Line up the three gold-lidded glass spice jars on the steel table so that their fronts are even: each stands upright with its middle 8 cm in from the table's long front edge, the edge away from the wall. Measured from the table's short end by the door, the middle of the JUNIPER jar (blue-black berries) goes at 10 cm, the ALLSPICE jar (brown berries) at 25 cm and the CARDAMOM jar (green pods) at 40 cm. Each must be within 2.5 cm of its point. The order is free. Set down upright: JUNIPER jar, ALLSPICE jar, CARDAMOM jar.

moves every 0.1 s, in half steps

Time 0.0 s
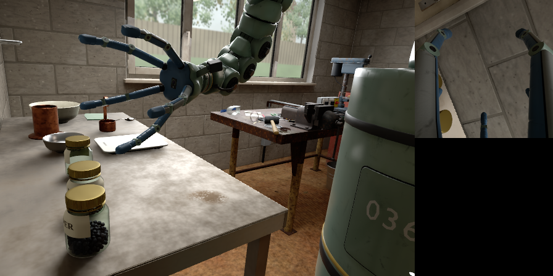C515 R462512359437507422423478560182t500400692i595469692m559581692r441581692l405469692e531459414

hold
R506508499495504494500t500506500i494502500m497495500r503495500l506502500
R515518499488512481500t500512500i489504500m493491500r507491500l511504500
R520522499482518473500t500511500i489504500m493491500r507491500l511504500
R521520497481518471500t500508500i490503500m494491500r506491500l510503500
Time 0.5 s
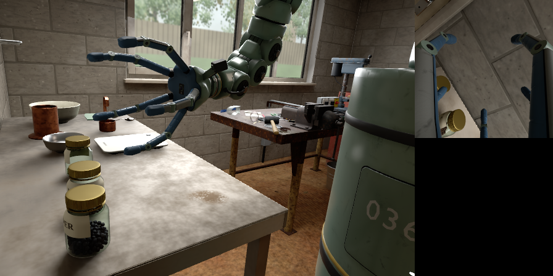C515 R465516359431509428428495569163t500412692i583473692m552571692r448571692l417473692e536460414

R518520496481516471500t500506500i490503500m494491500r506491500l510503500
R517516498481516471500t500505500i490503500m494491500r506491500l510503500
R517516498481516471500t500506500i490503500m494491500r506491500l510503500
R515514499481516471500t500507500i490503500m494491500r506491500l510503500
R514514497481516471500t500508500i490503500m494491500r506491500l510503500
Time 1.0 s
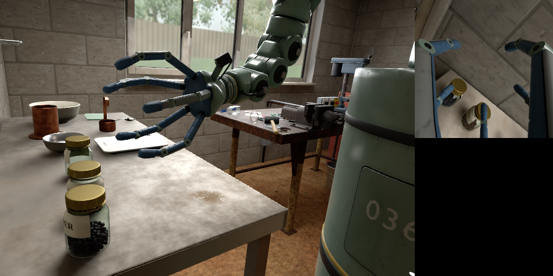C515 R468521359423516438443526578133t500423692i567478692m541557692r459557692l433478692e546460414

R513514496481516471500t500508500i496501500m498497500r502497500l504501500
R514516497483516470500t500509500i496501500m498497500r502497500l504501500
R513512498481516471500t500506500i500500499m500500499r500500499l500500499
R512514501481516471500t500507500i484505499m490486499r510486499l516505499
R512512496481516471500t500499500i499500500m499499500r501499500l501500500
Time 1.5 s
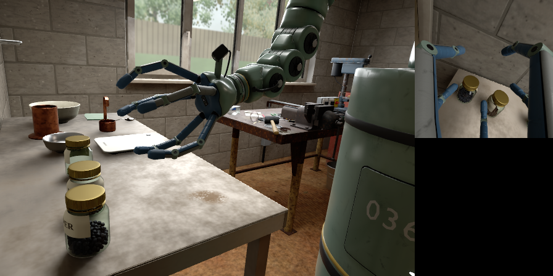C515 R472526359420527447466552578109t500435692i556482691m534547691r466547691l444482691e554458412

R512514496481516471500t500502499i498501500m499498500r501498500l502501500
R510514497481516471500i507498500m505506500r495506500l493498500
R509516496481516471500t500502500
R507514496481516471500
R508514498481516471500
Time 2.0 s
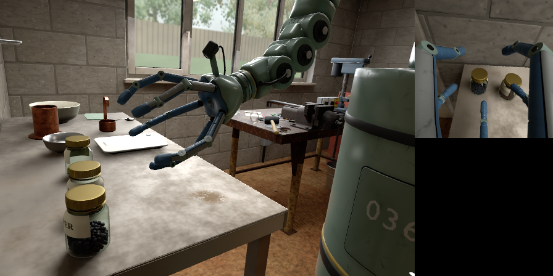C515 R474530358420538454491569572116t500435691i561480691m538552691r462552691l439480691e559454409

R505516497483516470500
R504516494481518471500
R504516494481518471500
R500518496481516471500
R496520493481516471500
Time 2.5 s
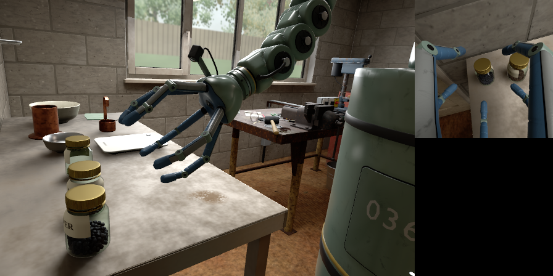C515 R475536357425552459525579556117t500435692i561480691m538552691r462552691l439480691e558450406

R493520490481516471500
R491518491481518471500
R486520489483518470500
R480520487481518471500
R482514491488512479500e438478484
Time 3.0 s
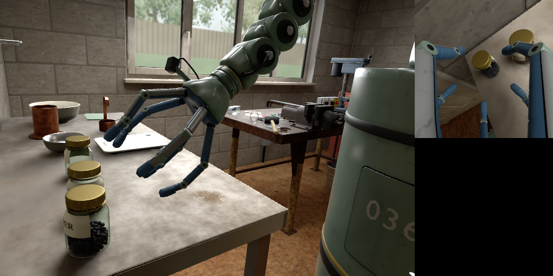C515 R472542354434564460553577535117t500435692i561480691m538552691r462552691l439480691e546446402

R492506497496506491500
hold
hold
R496504497500500500500
R484516490
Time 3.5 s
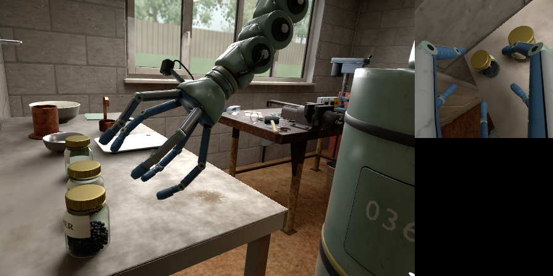C515 R471543354435565460555576534117t500435692i561480691m538552691r462552691l439480691e542445400

R470530484
R461540479
R462540477
R467536478
R470530484
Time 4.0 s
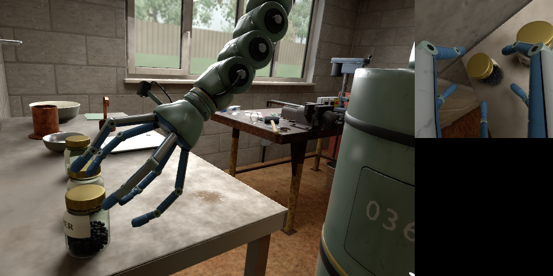C515 R462553348436565459555576534117t500435692i561480691m538552691r462552691l439480691e533455398

R475524490
R482518491
R490510494
hold
hold
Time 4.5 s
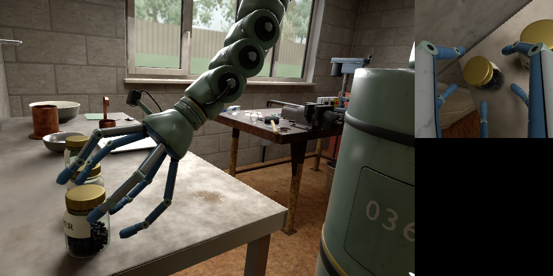C515 R459556347435565460555576534117t500435692i561480691m538552691r462552691l439480691e529459395

hold
Rt500512500i483505500m490486500r510486500l517505500
Ri490503503l510503503
Rt500509500i492502503m490487500r510487500l508502503
Ri493502503m494492500r506492500l507502503
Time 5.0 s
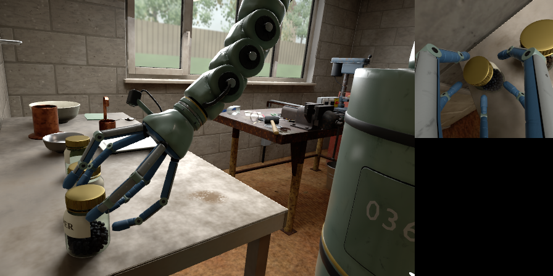C515 R459556347435565460555576534087t500447692i551484694m528539691r472539691l449483694e529459395

Ri489504502l511504502
Ri488504501l512504501
Ri487504500l513504500
Ri487504500l513504500
Ri487504499l513504499
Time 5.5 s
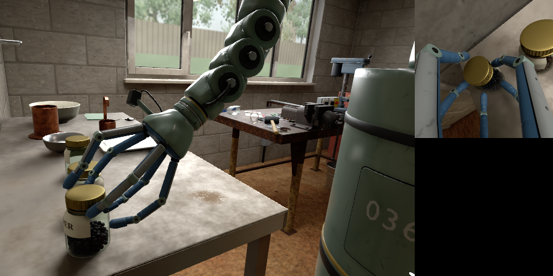C515 R459556347435565460555576534079t500447692i531490695m525534691r475534691l469490695e529459395

Ri487504499l513504499
Ri486505498l514505498
hold
R500498500
R500482500
R504464503
R512448510
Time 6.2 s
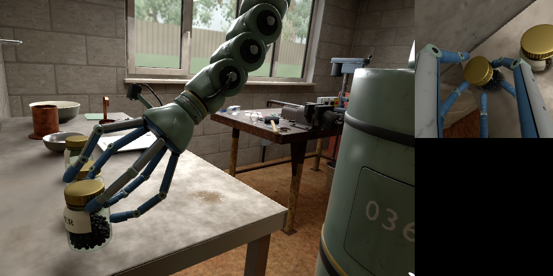C515 R459552347435565461555576534079t500447692i530490697m525534691r475534691l470490697e531456395

R516446514
R512466512
Re485476501
hold
hold
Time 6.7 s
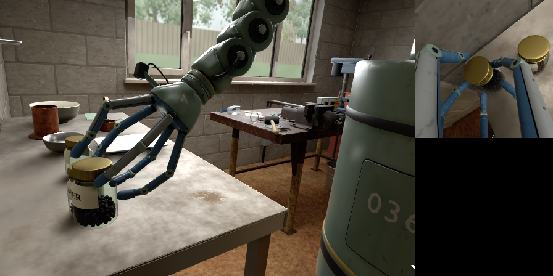C515 R461545349435565460555576534079t500447692i530490697m525534691r475534691l470490697e532448396

hold
R524494517500502500500
R549494536500506500500
R571492550499510498500
R580492554499512498500
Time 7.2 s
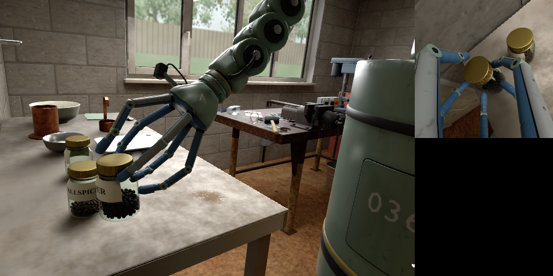C515 R471544355434565463557576532079t500447692i530490697m525534691r475534691l470490697e545448401

R583492559499512498500
R586494562499514498500
R587496560499514498500
R586498558499516498500
R586500558499516498500e558472505
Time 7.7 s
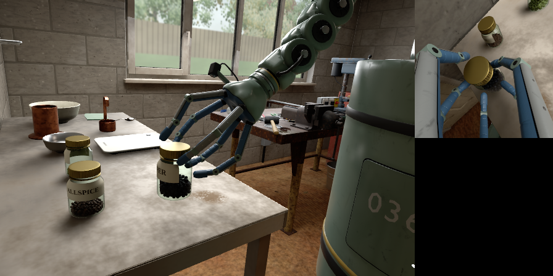C515 R493543372430566473562575523079t500447692i530490697m525534691r475534691l470490697e572446407

R585502559501514497500e546472507
R585508559500514496500e546480508
R580508559499514498500e547488510
R571514554500510500500e545502514
R561522543499508498500e539510512
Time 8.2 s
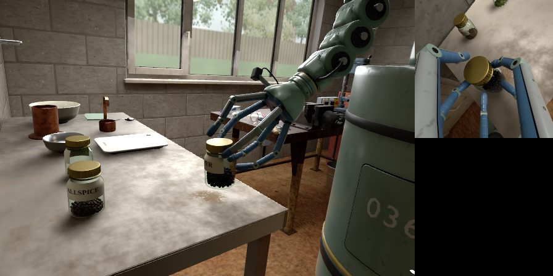C515 R514545388428567483565574516079t500447692i530490697m525534691r475534691l470490697e586442409

R548528534499508498500
R539532530502506499500
R525536519502504499500
R512534507
R505528502
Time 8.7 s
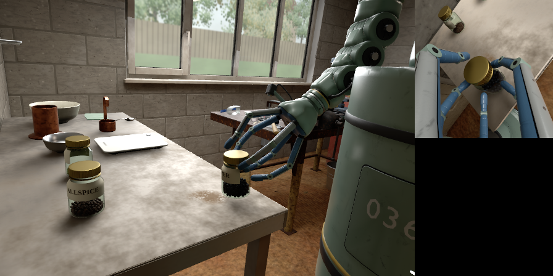C515 R523554394427567485566574512079t500447692i530490697m525534691r475534691l470490697e593450412

R504520503
R501510502
R500504500
hold
hold
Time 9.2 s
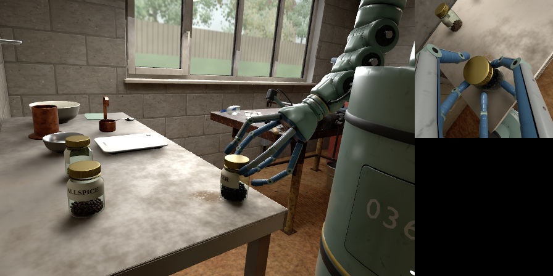C515 R523556394427567486566574513079t500447692i530490697m525534691r475534691l470490697e594453412

Rt500486500i517495501m510514500r490514500l483495501
Ri519494502l481494502
Ri519494502m509512500r491512500l481494502
Ri511496498l489497498
Ri507498497l493498497
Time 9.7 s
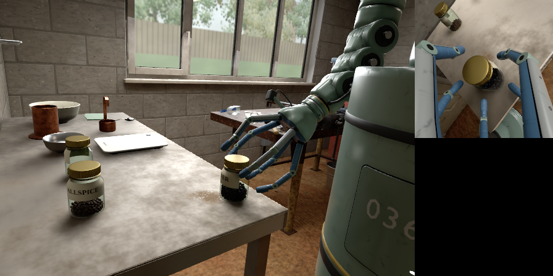C515 R523556394428567486566574513111t500433692i549484698m535548691r465548691l450484698e594453412

Ri507498497l493498497
Ri507498497l493498497
Ri505498497l495498497
Ri502499497l498499497
Ri500500498l500500498
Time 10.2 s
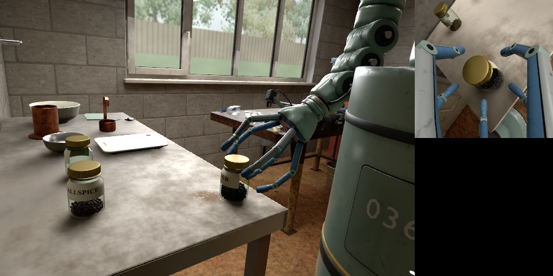C515 R523556394428568486566574513112t500433692i557481692m535548691r465548691l442481692e594453412

hold
hold
R503470501
R503438501
R499414498
R488406493
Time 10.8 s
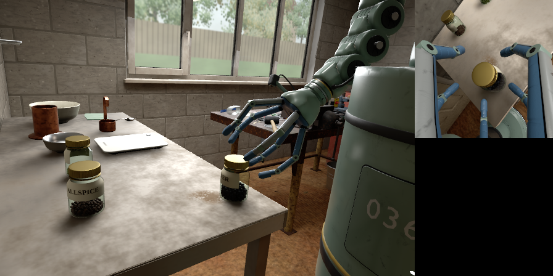C515 R523545394428568487567573513112t500433692i557481692m535548691r465548691l443481692e592441409

R465412488499498503500e437412467
R440426483497496504500e426428472
R419450475497496504500e431460478
R408474472498496505500
R401494471498496505500
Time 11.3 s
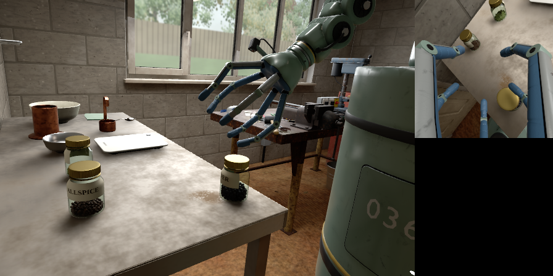C515 R510529390428567485566574514112t500433692i557481692m535548691r465548691l443481692e576425401

R399504472500496504500
R402516473
R404524474500498504500
R409534474
R414540475501500502500e455568504
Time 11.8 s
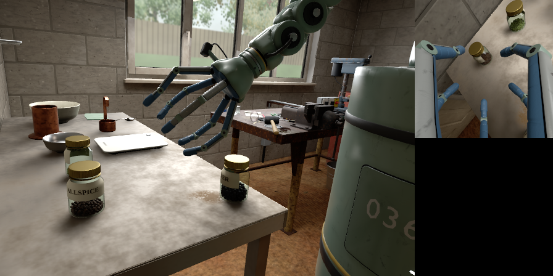C515 R480534381426565481563576515112t500433692i557481692m535548691r465548691l443481692e563437404

R425538475501500502500
R435538481
R446530491
R458522492
R476512496501500502500
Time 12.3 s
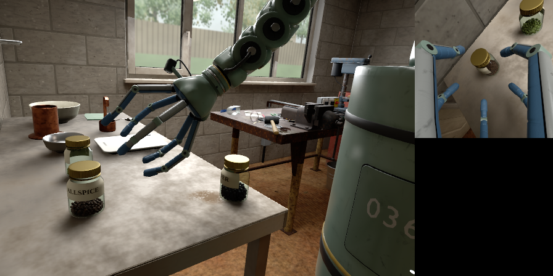C515 R464542375426564481562577516112t500433692i557481692m535548691r465548691l443481692e549448402

hold
hold
R499500503
R496502500
R483516497
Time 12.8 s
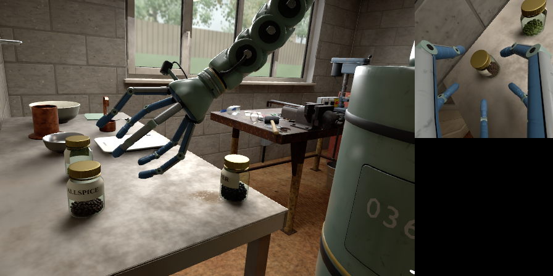C515 R462543375425564480562577516112t500433692i557481692m535548691r465548691l443481692e548449402

R465530493
R455540491502502499500
R455542491
R460538491
R464534495
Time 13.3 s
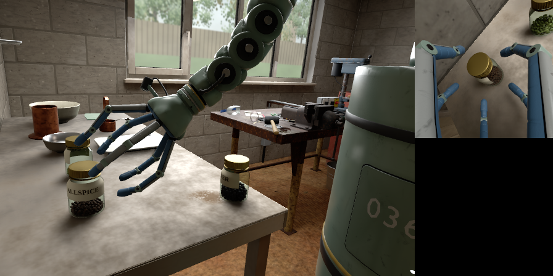C515 R452552373426564480562577516112t500433692i557481692m535548691r465548691l443481692e533456399

R471526496
R480520496
R488512499
R496504502501502502500
hold
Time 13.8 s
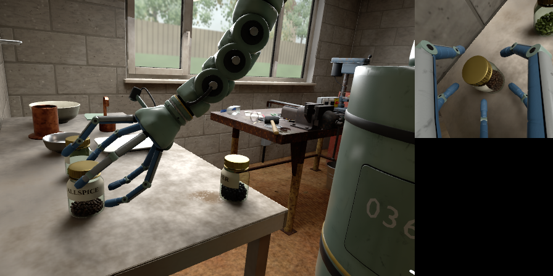C515 R447557372425564481562577516112t500433692i557481692m535548691r465548691l443481692e527459397

R498498501
Rt500514500i487504500m492489500r508489500l511504500
Ri487504501m490487500r510487500l514505501
Ri492502503m491487500r509487500l508503503
Ri493502503l507502503
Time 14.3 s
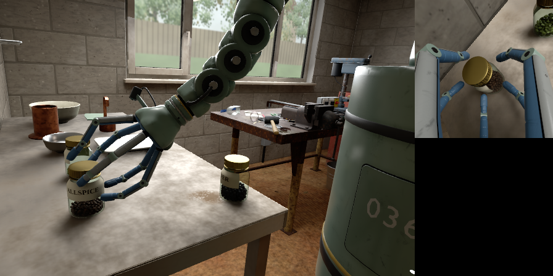C515 R447556372425563481561577516083t500446692i546485693m526536692r474536692l454485693e527459396

Ri492503502l509503502
Ri488504501l512504501
Ri488504500l512504500
Ri488504500l512504500
Ri487504499l513504499
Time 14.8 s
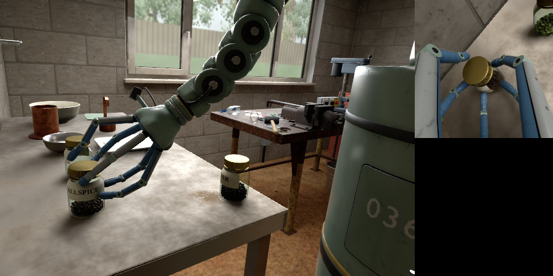C515 R447556372425563481561577516079t500447692i531490695m525534692r475534692l468490695e527459396

Ri487504499l513504499
Ri486505498l514505498
R500502500
hold
R500500500
R500484500
R504466503e513466505
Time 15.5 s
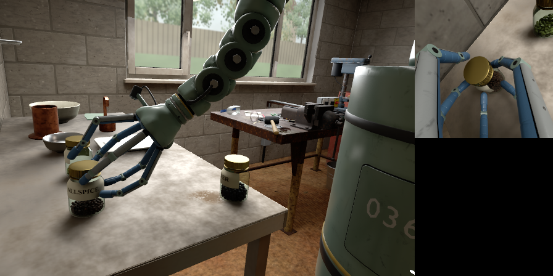C515 R447555372425563482561577516079t500447692i529490697m525534692r475534692l470490697e528458397

R512450510
R518448514
R512464510
hold
hold
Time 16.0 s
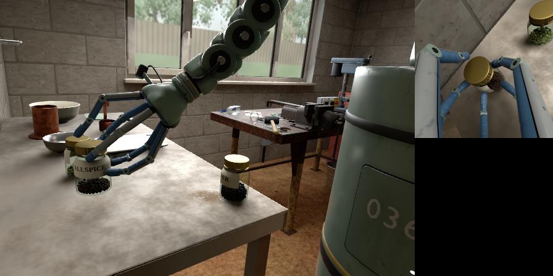C515 R450546375425564482562577516079t500447692i529490697m525534692r475534692l470490697e533450398

hold
hold
R514494529500504500500
R534492559500506500500
R551490580500510500500
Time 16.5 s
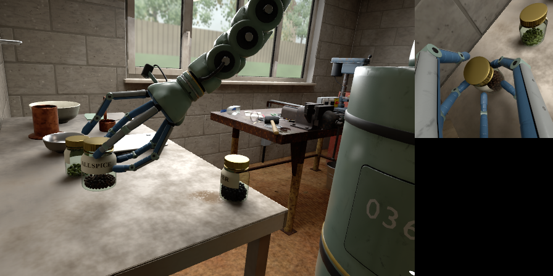C515 R453545381425564483562577514079t500447692i529490697m524534692r475534692l469490697e536449401

R559492584500512500500
R568494584499516498500
R576498581499516498500
R581500574500516500500
R585502569500518500500
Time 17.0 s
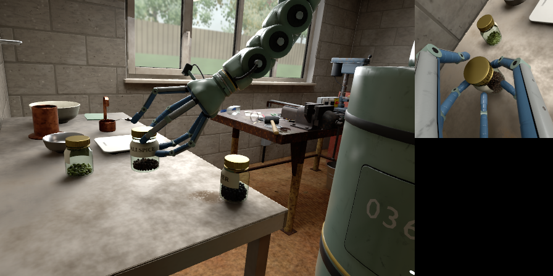C515 R469544401423564493563577507079t500447692i529490697m524534692r475534692l470490697e555447409

R590502565499518498500
R591504558499516498500
R584510552499512498500
R577516547499510498500
R564526540499508498500
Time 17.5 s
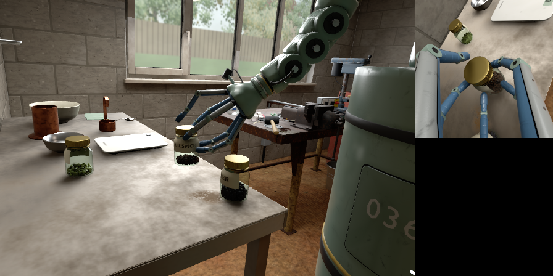C515 R493545418423564503564577497079t500447692i529490697m524534692r475534692l470490697e576447413

R551532531500508500500
R532536520
R517536512
R508530503
R504522500
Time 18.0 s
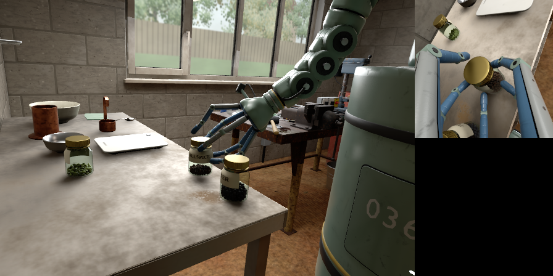C515 R503555424424564506564577494079t500447692i529490697m524534692r475534692l470490697e581455416

R501510502
Re487498504
hold
hold
hold
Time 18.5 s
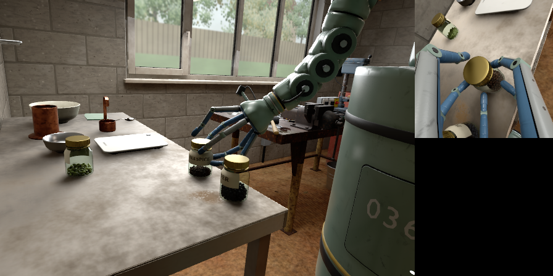C515 R503556424424564507564577494079t500447692i529490697m524534692r475534692l469490697e580456416

Rt500486500i514496500m509513500r491513500l486496500
Ri518494502r490513500l482494502
Ri519494502m509513500r491513500l481494502
R500500500i513496499l488496499
Ri507498497l493498497
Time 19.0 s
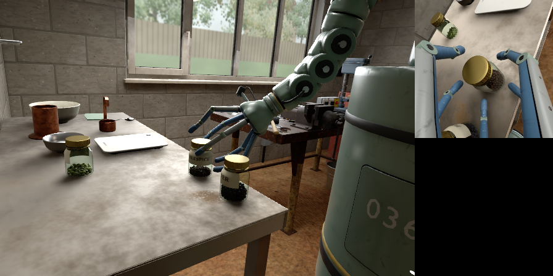C515 R503557424424564507564576494112t500433692i550484697m535548692r465548692l449483698e580456416

Ri507498497l493498497
Ri507498497l493498497
Ri506498497l494498497
Ri503499497l497499497
Ri501500498l500500498
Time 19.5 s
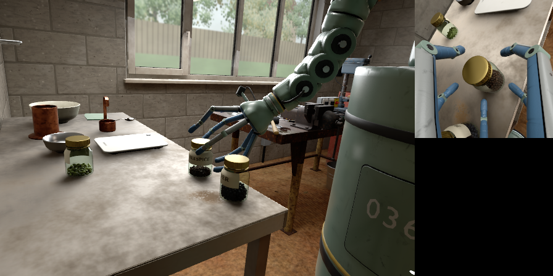C515 R503557424424564507564576494112t500433692i558481692m535549692r465549692l441481692e580456416

hold
hold
R506468499
R514432497
R518408496
R509402491498500501500e503404474
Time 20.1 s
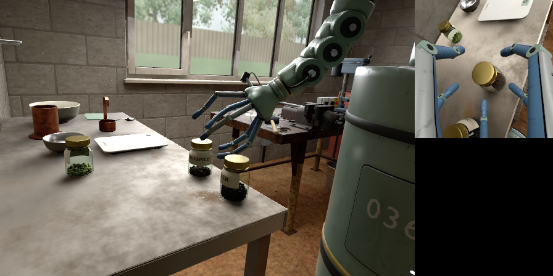C515 R505544424424564508564577494112t500433692i558481692m535549692r465549692l442481692e584445413

R476412487498502501500
R441432484499502503500
R409466483499502503500
R395494482499502503500
R391512482501502502500e443544493
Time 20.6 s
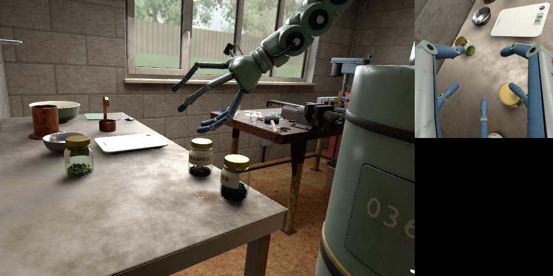C515 R488530421423563509563577492112t500433692i558481692m535549692r465549692l442481692e574434407

R390518481502504504500
R395526478e432556489
R397530477501504502500e403538490
R397532486502506504500e394534488
R399530490
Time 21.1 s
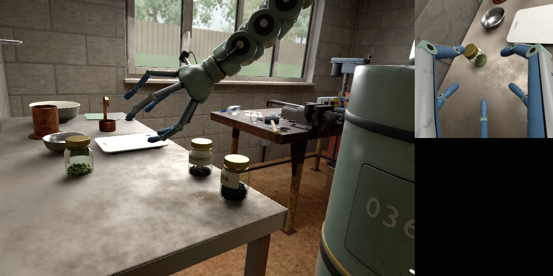C515 R461538415423563512562578491112t500433692i558481692m535549692r465549692l442481692e552445405

R392518489501504506500
R405520489
R434522492
R450516498504504503500
R468512498
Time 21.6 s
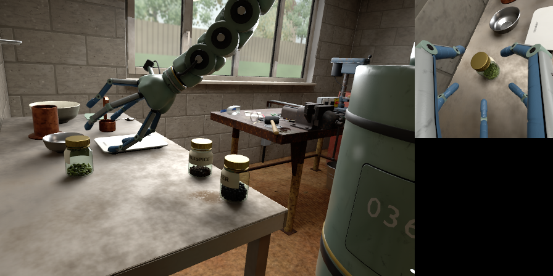C515 R439542412421560512560580490112t500433692i558481692m535549692r465549692l442481692e527450399

R488504499
hold
R499500503
hold
R498504501
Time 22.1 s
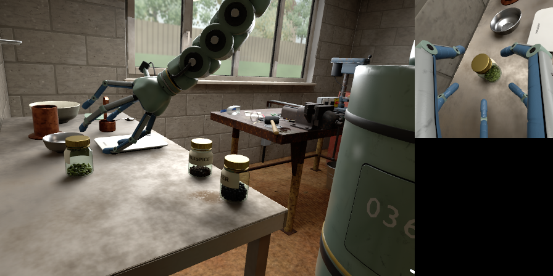C515 R438543412421560514559580490112t500433692i558481692m535549692r465549692l442481692e526451398

R479522503
R459544507
R451554509
R454550507
R463538507
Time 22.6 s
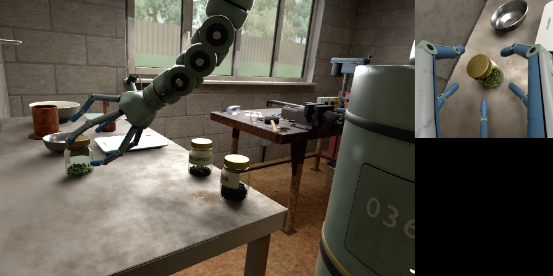C515 R428553414421560513559580490112t500433692i558481692m535549692r465549692l442481692e512459395

R471530505
R486518503
hold
R500500500500502500500
hold
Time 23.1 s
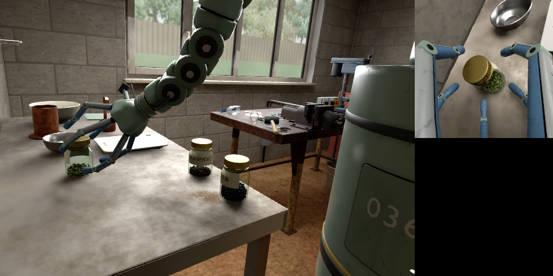C515 R424557414421560514559580490112t500433692i558481692m535549692r465549692l442481692e507463392

hold
Rt500514500i489504500m492489500r508489500l512504500
Ri486505501m490486500r510486500l515505501
Ri492503503m491487500r510487500l509503503
Ri493502503l508502503
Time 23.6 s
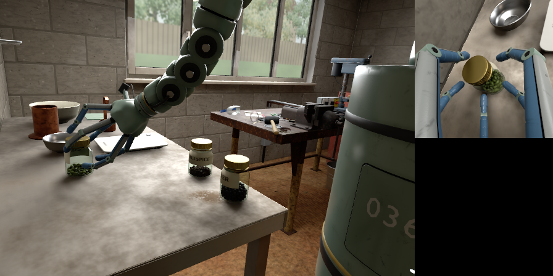C515 R424557414421560514559580490083t500446692i546485693m526536692r474536692l455485693e507463392

Ri491503502l509503502
Ri488504501l512504501
Ri488504500l513504500
Ri487504500l513504500
Ri487504499l514504499
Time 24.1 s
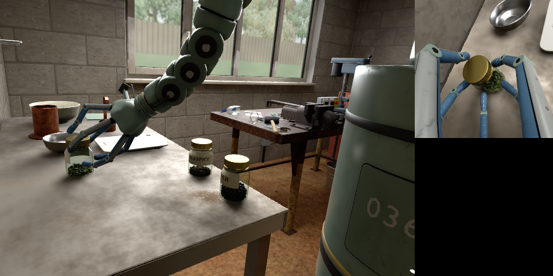C515 R424557414421560514559580490079t500447692i532490695m525534692r476534692l469490696e507463392

Ri487504499l515505498
Ri486505498l517505496
hold
R500500500
R500484500l515505496
R504464503
R512448510
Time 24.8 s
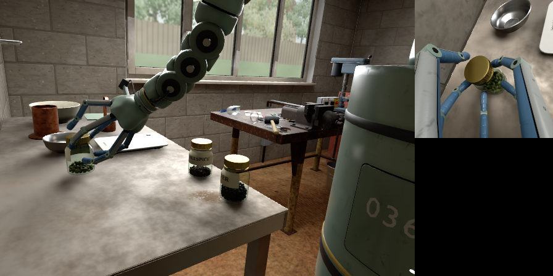C515 R425553414421560514559580489079t500447692i531490697m525534692r476534692l472491696e509459393

R518446514
R510462511
hold
hold
hold
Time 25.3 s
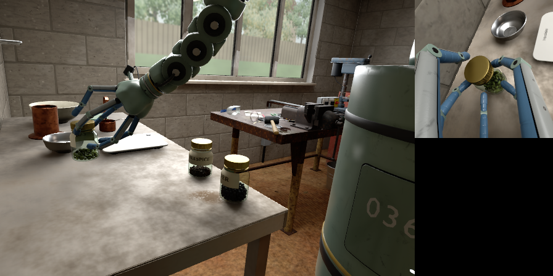C515 R427546416421560514559580490079t500447692i531490697m525534692r476534692l472491696e513453395

R521498521
R544496545
R564494567
R570492575
R574494577500500500500
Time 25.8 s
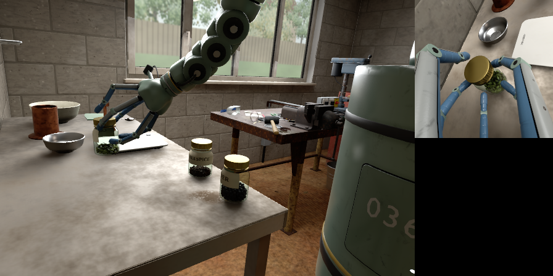C515 R439545429421560514559580490079t500447692i531490697m525534692r476534692l472491696e523452404

R578494577
R582496571499500498500
R585498568499502498500
R588500561
R589500550
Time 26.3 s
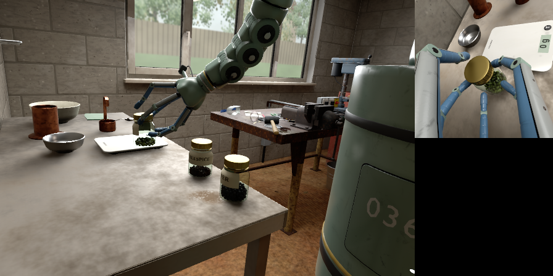C515 R461544448422561515560579489079t500447692i531490697m525534692r476534692l472491696e540451416

R586506538
R580514527
R565526519499500498500
R547534515
R526538507
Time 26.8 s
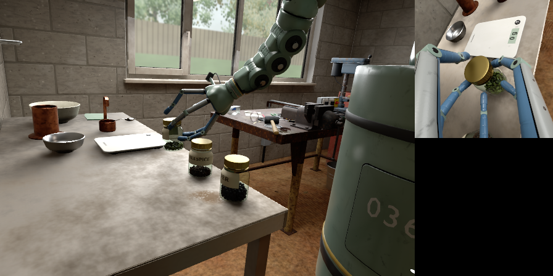C515 R480550455422561515560579488079t500447692i531490697m525534692r476534692l472491696e555455422

R514538502
R506532499e497526508
R503522501e496518506
Re497508504
R500504500
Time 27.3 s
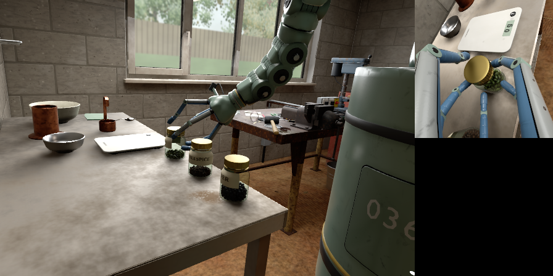C515 R482556455422561515560579488079t500447692i531490697m525534692r476534692l472491696e555461424

hold
hold
Rt500486500i514495501m509512500r491512500l487496501
Ri518494502m509513500r491513500l483494502
Ri519494502m509512500r491513500l481494502
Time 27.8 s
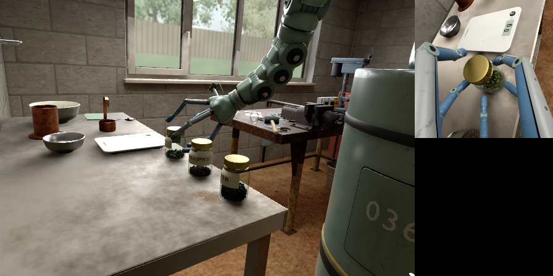C515 R482557455422561515560579488101t500436692i541487698m531543692r469543692l462488697e555462424

Ri511496499l488496499
Ri507498497l493498497
Ri507498497l493498497
Ri507498497l493498497
Ri507498497l493498497
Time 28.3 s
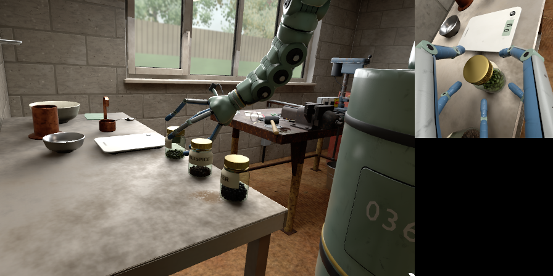C515 R482557455422561515560579488112t500433692i556482695m535548692r465548692l447483695e555461424

Ri504499497l496499497
Ri500500498
Ri498501498
hold
R502498499
R516480497
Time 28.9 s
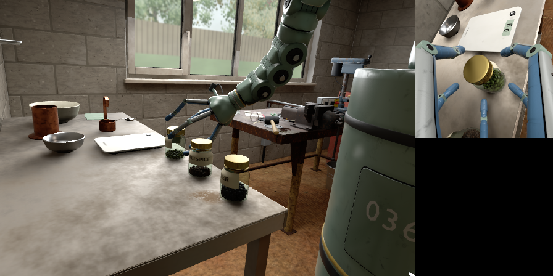C515 R482557455422561515560579488112t500433692i557481692m535548692r465548692l443481692e555461424

R533460495
R548446490
R555442489
R556438490
R555442489498498501500
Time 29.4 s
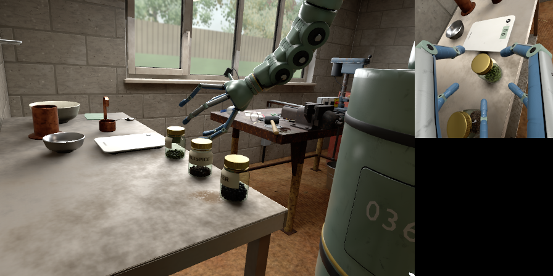C515 R494543453423561516560579488112t500433692i557481691m535548692r465548692l443481692e569448421

R549446491
R542456490
R534462492
R527470496e514470497
R517484498e503482501
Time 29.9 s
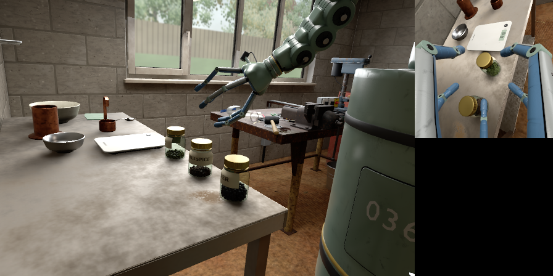C515 R504531451422561516560579488112t500433692i557481691m535548692r465548692l443481692e579437418

hold
hold
hold
hold
hold
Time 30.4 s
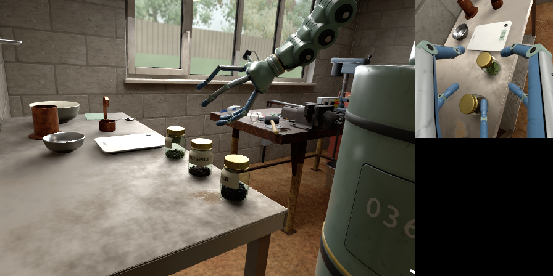C515 R505531451422561515560579488112t500433692i557481691m535548692r465548692l443481692e579436418

hold
hold
hold
hold
hold
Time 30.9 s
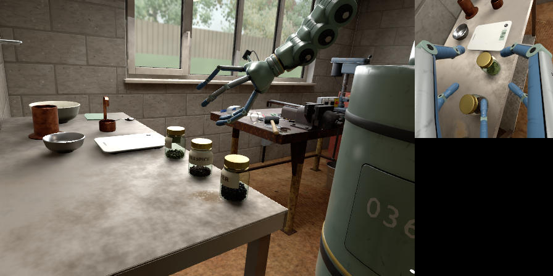C515 R505531451422561515560579488112t500433692i557481691m535548692r465548692l443481692e579436418

done
